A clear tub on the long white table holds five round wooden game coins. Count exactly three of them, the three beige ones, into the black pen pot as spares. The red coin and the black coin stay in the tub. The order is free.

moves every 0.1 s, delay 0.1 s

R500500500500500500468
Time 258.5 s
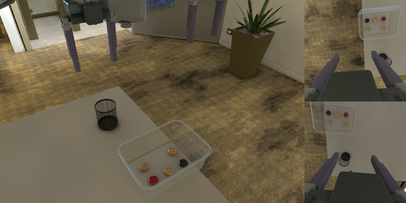C537 R468564371500600500416500445080e417524381 L536560402500600500416500445080e552518452

R505504499 L503501502
R512510497499499499500e506498499 L509503506
R524520495498498498500e512497498 L518507512e515499517
R535529492496498497500e520500498 L528511519e521496525
R544537490495497496500 L532512521e521497528
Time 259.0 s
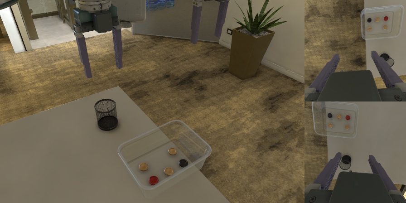C537 R477571369502600498417500444059e422524380 L543562406500600500416500445080e557517458

R548540489493496495500 L530511520e517501524
R548541490493495494500 L522509515
R548540490492495493500 L515506511
R546541490492495493500 L508503506
R545542490492495493500 L503501502
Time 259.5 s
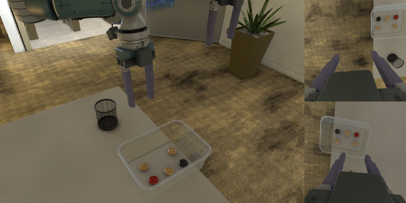C537 R497589364510599488421500438048e435530381 L553566413500600500416500445080e562518466

R541546490492496494500
R537549492493496494500
R529551494494496495500
R519549496495497495500
R509539498496498497500
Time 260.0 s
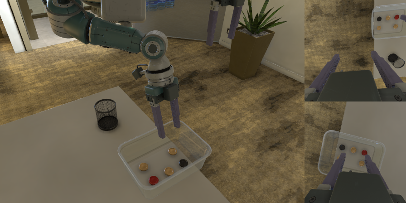C537 R515612360519596479426500433048e451541389 L553566413500600500416500445080e563518466

R503527499497499498500
R501514499
R500506500
R501502500
hold
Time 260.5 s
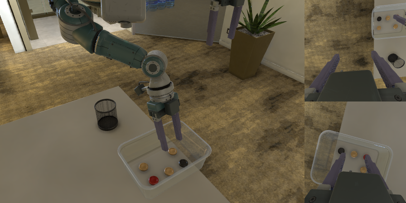C537 R517622360522594476427499432048e454547393 L553566413500600500416500445080e563518466

hold
hold
R500505500e499505499 L500505500e500504500
R500512500e499512499 L500512500e500512500
R499521500e499521500 L500520501e500521500
R500526500e500525502 L500526500e500525500
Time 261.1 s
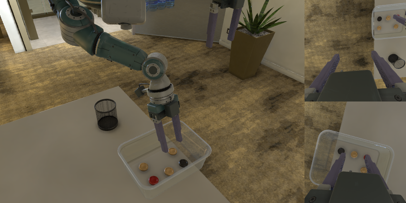C537 R517625360522595476427500432048e454551393 L553570413500600500416500445080e563523466

R500532500e502528503 L500532500e501528501
R501529501e501527502 L500530500e500527500
R500525500e500525500 L500525500e500525500
R500523500e499524499 L500523500e500524500
R500524499e499524500 L500523500e500524500
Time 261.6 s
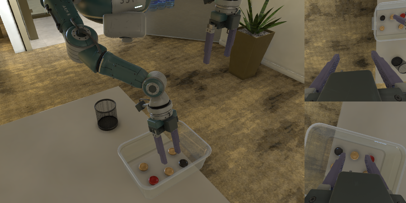C537 R517638360522595476427500432048e455562394 L553583413500600500416500445080e563533466

R500523500e499524499 L500523500e500524500
R500518500e497521497 L500518500e500521499
R500509500e497513497 L500510500e500513499
hold
hold
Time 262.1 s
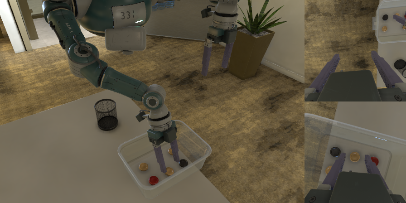C537 R516648360522594476427500432048e454573393 L553592413500600500416500445080e563544466

hold
hold
hold
R500508500
R500514500
R499518501
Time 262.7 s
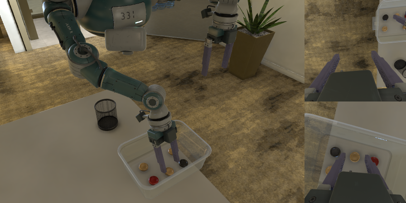C537 R517648360522594476427500432048e454573393 L553592413500600500416500445080e563544466

R500516500500499500460
R500514500500499500460
R500509500500500500460
hold
R500501500500500500460
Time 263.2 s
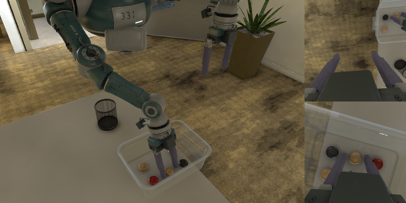C537 R516655360522595476427500432041e458576397 L553592413500600500416500445080e563544466

hold
hold
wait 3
R500498500 L500498500
R500492500e499492499 L500491500e500491500
R500483500e498484498 L500482500e500483500
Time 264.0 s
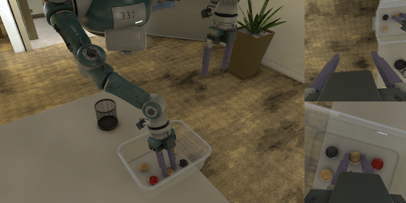C537 R516655360522595476427500432029e458575397 L553591413500600500416500445080e563543466

R500475500e496478496 L500475499e500478499
R499477500e497479497 L500477500e500480499
R499479500e498480499 L500480500e500480500
R500480500e500480501 L500481500e500480500
R500481500e501480502 L500482500e500480500
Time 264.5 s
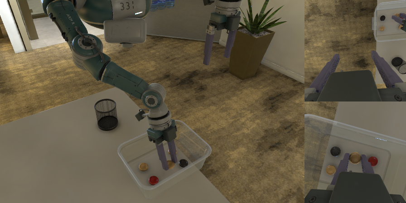C537 R516645360522595476427500432029e457567396 L553581413500600500416500445080e562534466

R500488500e505483505 L500488500e501484501
Re504491505
hold
hold
hold
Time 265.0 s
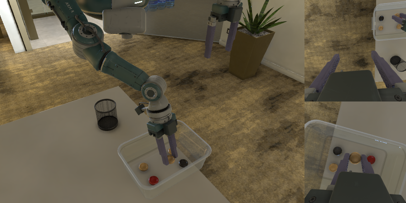C537 R516640360522595476427500432029e458560398 L553577413500600500416500445080e563528466

hold
R500490501
R498480503
R490472509501500500500
R483470516502500501500
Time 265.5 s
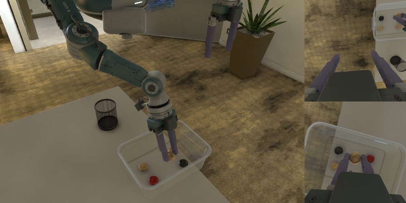C537 R516635361522594476427500432029e455559395 L553576413500600500416500445080e563528466

R475472524502500502500
R467481533504500504500
R459491540505500505500
R456498544507500506500
R455502545507500506500
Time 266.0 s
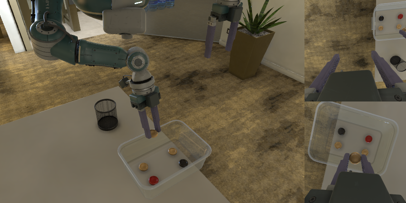C537 R499625378517597482427500432029e434555385 L553576413500600500416500445080e563528466

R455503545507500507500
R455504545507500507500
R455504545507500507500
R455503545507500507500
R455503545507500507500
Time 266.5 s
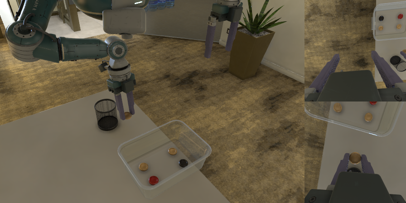C537 R477626400507599492427500432029e422556385 L553576413500600500416500445080e563528466

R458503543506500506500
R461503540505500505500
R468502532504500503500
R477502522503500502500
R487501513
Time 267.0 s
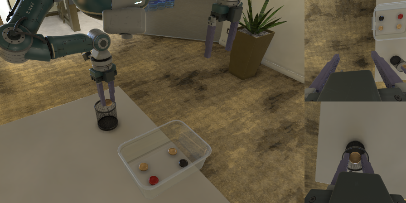C537 R460627416501600499427500431028e414558387 L553576413500600500416500445080e563528466

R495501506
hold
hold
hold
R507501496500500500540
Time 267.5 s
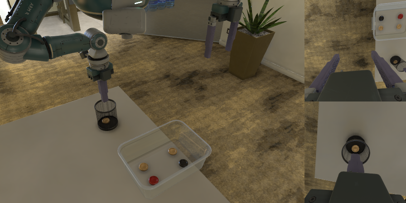C537 R458628418500600500427500432000e412559388 L553576413500600500416500445080e563528466

R517501490499500499540
R531502482499499499540
R542503476498498498540
R549504471498498498540
R550504470497498497538
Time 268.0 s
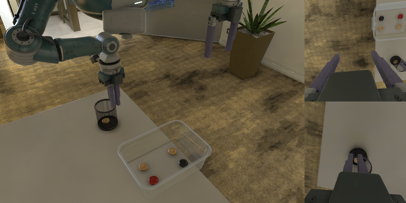C537 R471629411502600498428500430015e420559387 L553576413500600500416500445080e563528466

R550504470497498497500
R550504471497497496500
R550504470497497496500
R550504470497497496500
R551504470497498497500
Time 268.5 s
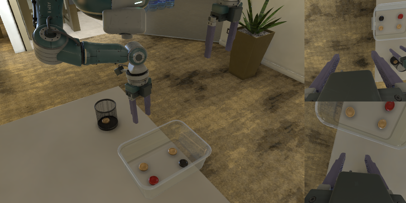C537 R496631396506600494431500428048e437559387 L553576413500600500416500445080e563528466

R550504471497498497500
R544503474497498497500
R537503477
R527502483
R517502490498500499500
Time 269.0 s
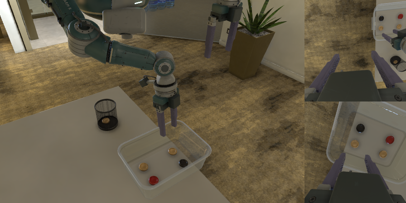C537 R518633383510599491433500426048e460557397 L553576413500600500416500445080e563528466

R508501495
hold
hold
hold
R499501500 L500501500
R499506500e499506500 L500505500e500505500
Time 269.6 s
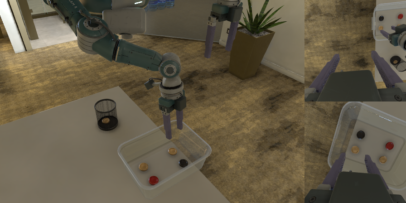C537 R520633382511599490433500426048e462557398 L553576413500600500416500445080e563528466

R500513500e500514500 L500513500e500513500
R500522500e500522501 L500521500e500521500
R500526500e501525502 L500526500e500525500
R500528500e501524503 L500527500e500525501
R501524500e501522501 L500525500e500523501
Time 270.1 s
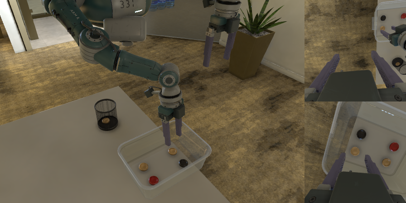C537 R520642382511599490433500426048e462564399 L553585413500600500416500445080e563535466

R500519500e499521497 L500519500e500521500
R500509500e497514496 L500509500e500513500
hold
hold
hold
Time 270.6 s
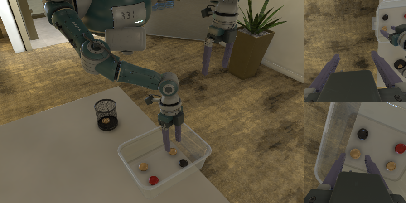C537 R520648382511599490433500426048e462572398 L553591413500600500416500445080e563543466

hold
hold
R500507499
R501513499
R501517499
R501516499500500500460
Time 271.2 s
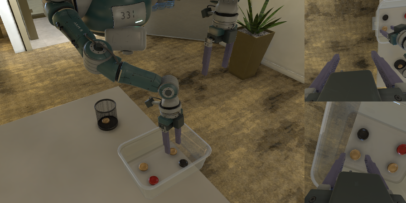C537 R520651382511599490433500426048e463573400 L553591413500600500416500445080e563543466

R500513499500500500460
R500508500500500500460
hold
R500501500500500500460
R500500500500500500463
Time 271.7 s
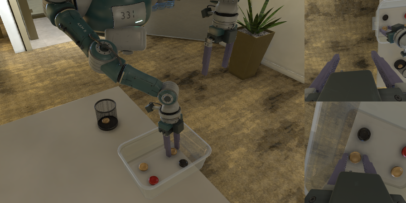C537 R520656381511599490433500426030e466575404 L553591413500600500416500445080e563543466

hold
hold
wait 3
R500498500 L500498500
R500492500e500491500 L500492500e500492500
R500483500e499483500 L500483500e500483500
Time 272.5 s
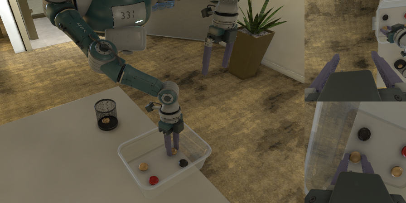C537 R520655381511599490433500426029e465575404 L553591413500600500416500445080e563543466

R501475500e498476498 L500475499e500476500
R500474500e496477496 L500474500e499476499
R500476500e498479497 L500477500e500479499
R500480500e499480500 L500480500e500481500
R500485500e501482503 L500485500e500483500
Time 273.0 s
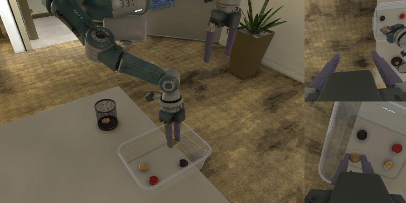C537 R521643381511599490433500426029e465563402 L553579413500600500416500445080e562531466

R500491500e503486506 L500491500e501487501
Re502493505
hold
hold
hold
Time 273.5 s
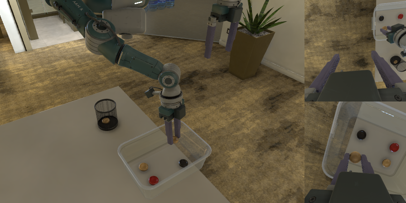C537 R521641382511599490433500426029e466560404 L553577413500600500416500445080e563528466

hold
R499491500
R497482501
R490472505
R482468511501500501500
R471470517502500501500
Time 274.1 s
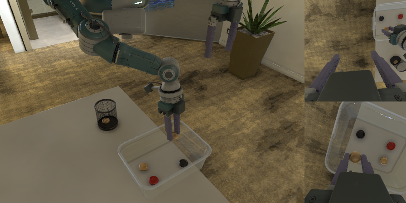C537 R518633383511599489433500426029e458557395 L553576413500600500416500445080e563528466

R461478524503500502500
R452489528503500503500
R450497530504500504500
R449502530504500505500
R449504530504500505500
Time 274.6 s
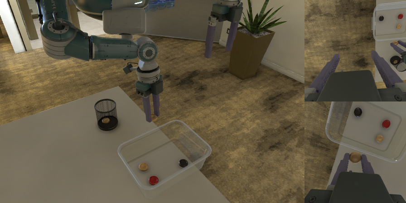C537 R498625395508599493433500426029e439555386 L553576413500600500416500445080e563528466

R449504530504500505500
R450503530504500504500
R449503531504500504500
R449503531503500504500
R453503528503500504500
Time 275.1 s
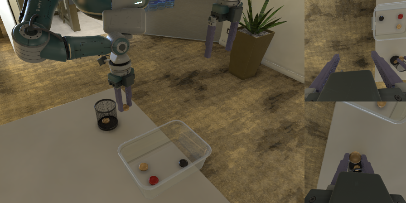C537 R476627408502600498433500426029e425556385 L553576413500600500416500445080e563528466

R460502524
R470502518502500502500
R480501513
R489501507
hold
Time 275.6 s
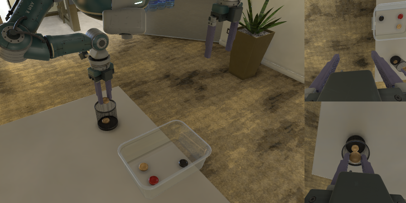C537 R458628419498600502433500426029e413557387 L553576413500600500416500445080e563528466

hold
hold
hold
R500501499
R500510499
R500522500
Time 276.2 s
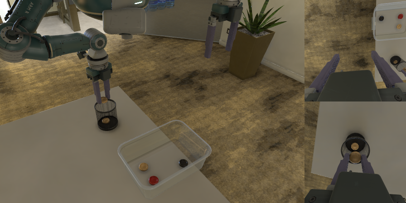C537 R456628419498600502433500426029e413558387 L553576413500600500416500445080e563528466

R501537501
R500546500
R500546500
R500537500
R500525500
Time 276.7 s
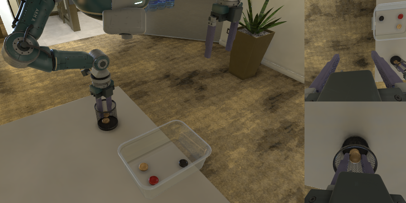C537 R457649419498600502433500426029e415566392 L553576413500600500416500445080e563528466

R500515500500500500510
R500507500500500500505
hold
hold
hold
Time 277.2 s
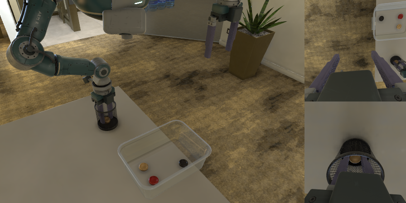C537 R457653419498600502433500425034e415568393 L553576413500600500416500445080e563528466

hold
hold
hold
R500491500
R500481500
R500465500
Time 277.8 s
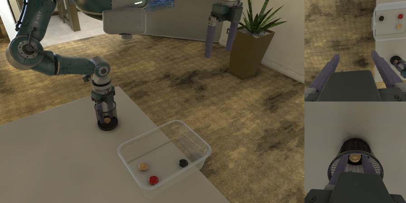C537 R457650419498600502433500425034e415567393 L553576413500600500416500445080e563528466

R500454499500500500514
R503446496
R507449490
R516463477500501500500
R525480463
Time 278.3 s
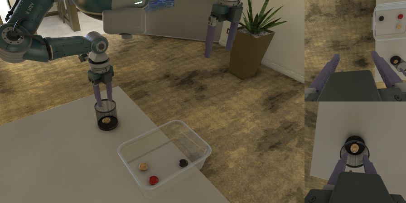C537 R458628417499600501433500426042e413558388 L553576413500600500416500445080e563528466

R533492454500502500500
R534498453500503500500
R534501453499503499500
R533501453499503499500
R534501453499502499500
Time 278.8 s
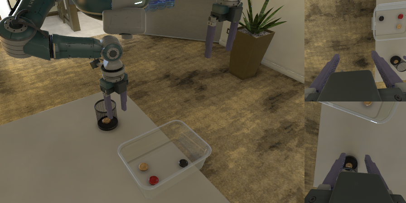C537 R474625395499600501430500428048e421552384 L553576413500600500416500445080e563528466

R534501453499502499500
R534504452498502499500
R532507454498502499500
R528513461
R522517469499501499500
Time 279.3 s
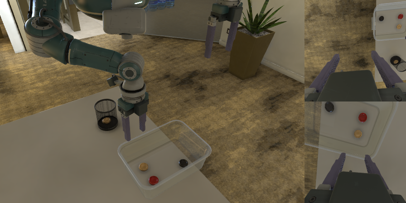C537 R490627372500600501428500431048e437552384 L553576413500600500416500445080e563528466

R513518481
R505515491
R501510497
hold
hold
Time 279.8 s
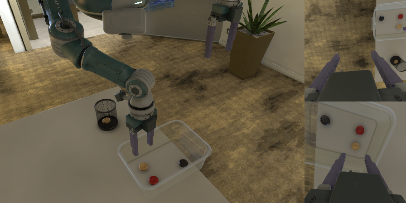C537 R495633365500600500427501431048e448555389 L553576413500600500416500445080e563528466

hold
R499502500 L500502500
R500509500e501509501 L500509500e500509500
R500518500e501518501 L500518500e500517500
R500525501e502524501 L500525500e500524500
R500526500e502524501 L500526500e500524500
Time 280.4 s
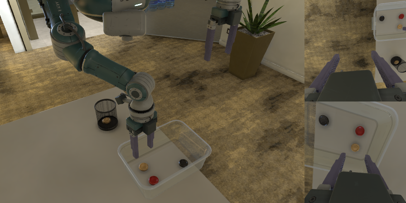C537 R495638365500600500427500431048e449561389 L553581413500600500416500445080e563534466

R500525500e502523501 L500525500e500524500
R500521500e500522500 L500521500e500522500
R500514500e498518498 L500514500e500517500
Re498510497
hold
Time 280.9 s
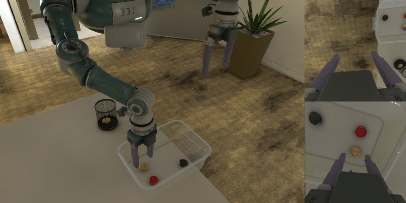C537 R495648365500600500427500431048e449569389 L553591413500600500416500445080e563542466

hold
hold
hold
R500507500
R500514500
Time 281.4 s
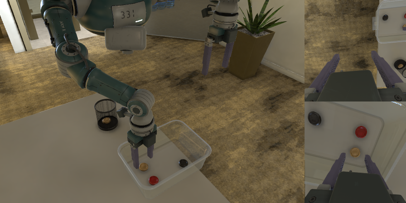C537 R495649365500600500427500431048e448570389 L553591413500600500416500445080e563543466

R500518501
R501516500499500500460
R500513500499500501460
R501508500500500500460
R500504500
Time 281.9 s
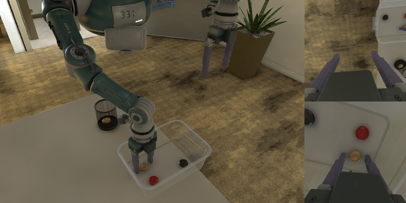C537 R495656365500600500427500431044e453573393 L553591413500600500416500445080e563543466

R500501500500500500460
R500500500500500500465
hold
hold
hold
hold
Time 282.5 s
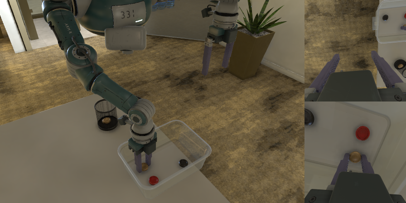C537 R495656365500600500427500431029e453573393 L553591413500600500416500445080e563543466

hold
R500498500 L500498500
R500492500e500492500 L500491500e500491500
R500482500e500483500 L499482500e500482500
R500475500e499475499 L500475500e500475500
R499473500e497474498 L500473500e500474500
R500474500e498475498 L500474500e500475500
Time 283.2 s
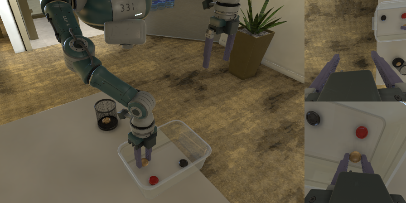C537 R495648365500600500427500432029e452565392 L553582413500600500416500445080e563535466

R501478500e501478501 L500479500e500478500
R500488500e504485503 L500488500e500485500
Re503493503
hold
hold
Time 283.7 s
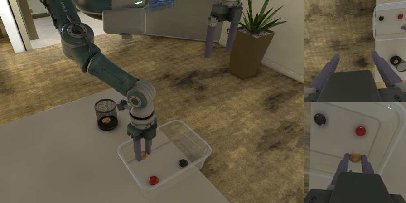C537 R495642365500600500427500431029e453559393 L553577413500600500416500445080e563528466

hold
R500498500
R499490501
R498481503
R493471509
R488466517
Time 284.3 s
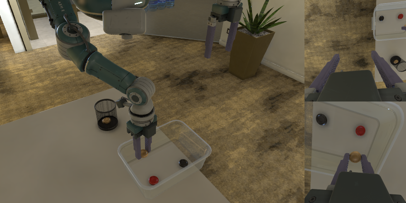C537 R495637366500600500427500431029e447556389 L553577413500600500416500445080e563528466

R480469527
R473478538501500501500
R467489546
R464497550
R464502551502500501500
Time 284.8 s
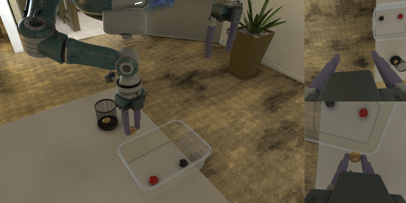C537 R483625382500600499427500431029e427552383 L553577413500600500416500445080e563528466

R464504552502500502500
R464504550
R464504551
R466503548502500501500
R470502543
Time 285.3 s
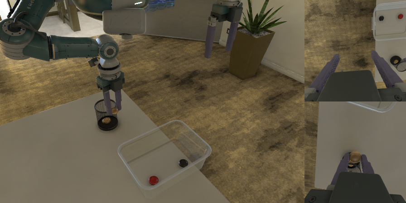C537 R465627407499600500427499431029e415555386 L553577413500600500416500445080e563528466

R477502532
R485502522
R492501512
R497500505
hold
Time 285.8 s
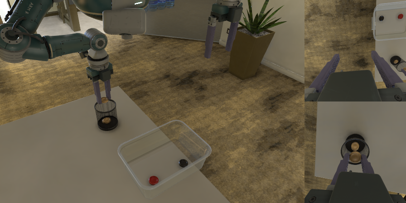C537 R457628419498600502427500431029e412558388 L553577413500600500416500445080e563528466

hold
R500510500
R500522500
R500536500
R500544499
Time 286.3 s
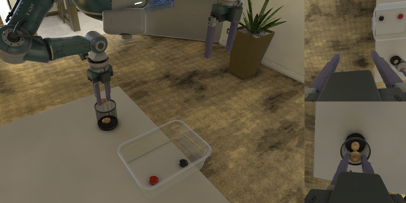C537 R457633419498600502427500431029e413561389 L553577413500600500416500445080e563528466

R500543500
R500535500
R500523500
R500515499500500500510
R500507500500500500505
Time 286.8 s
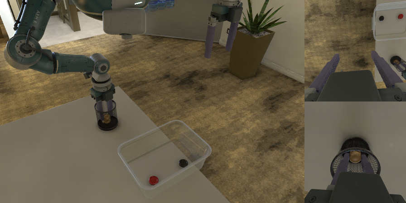C537 R456650419498600502427500431029e415567393 L553577413500600500416500445080e563528466

hold
hold
hold
hold
hold
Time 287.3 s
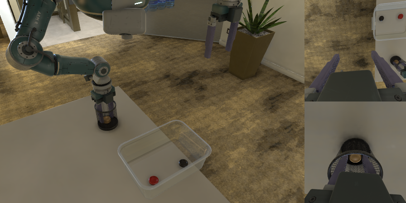C537 R457652419498600502427500431034e415568393 L553577413500600500416500445080e563528466

hold
R500491500
R500480500
R501463499
R500451500500500500540
R499444498500500500540
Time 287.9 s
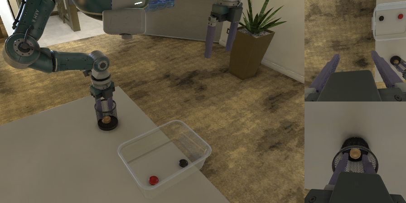C537 R457642419498600502427500431034e413563390 L553577413500600500416500445080e563528466

R498443494500500500540
R495448482500500500540
R491456471500500501540
R488471464500500501537
R489484463
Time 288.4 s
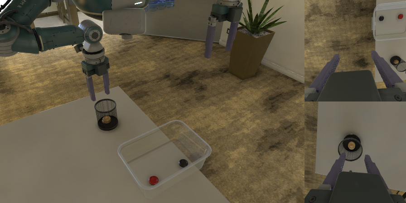C537 R455618413498600501427500431052e407551386 L553577413500600500416500445080e563528466

R491493471
R494496481
R497498491
hold
hold
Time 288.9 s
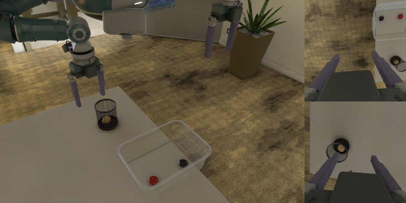C537 R451613401498600502427500431080e399544388 L553577413500600500416500445080e563528466

hold
hold
hold
hold
hold
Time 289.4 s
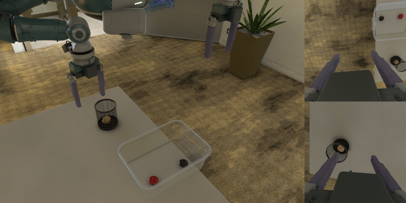C537 R451613401498600502427500431080e399544388 L553577413500600500416500445080e563528466

hold
hold
hold
hold
hold
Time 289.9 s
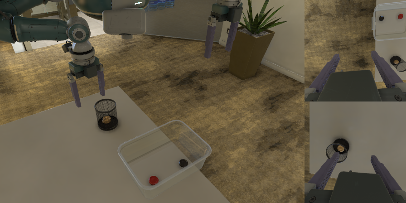C537 R451613401498600502427500431080e399544388 L553577413500600500416500445080e563528466

done
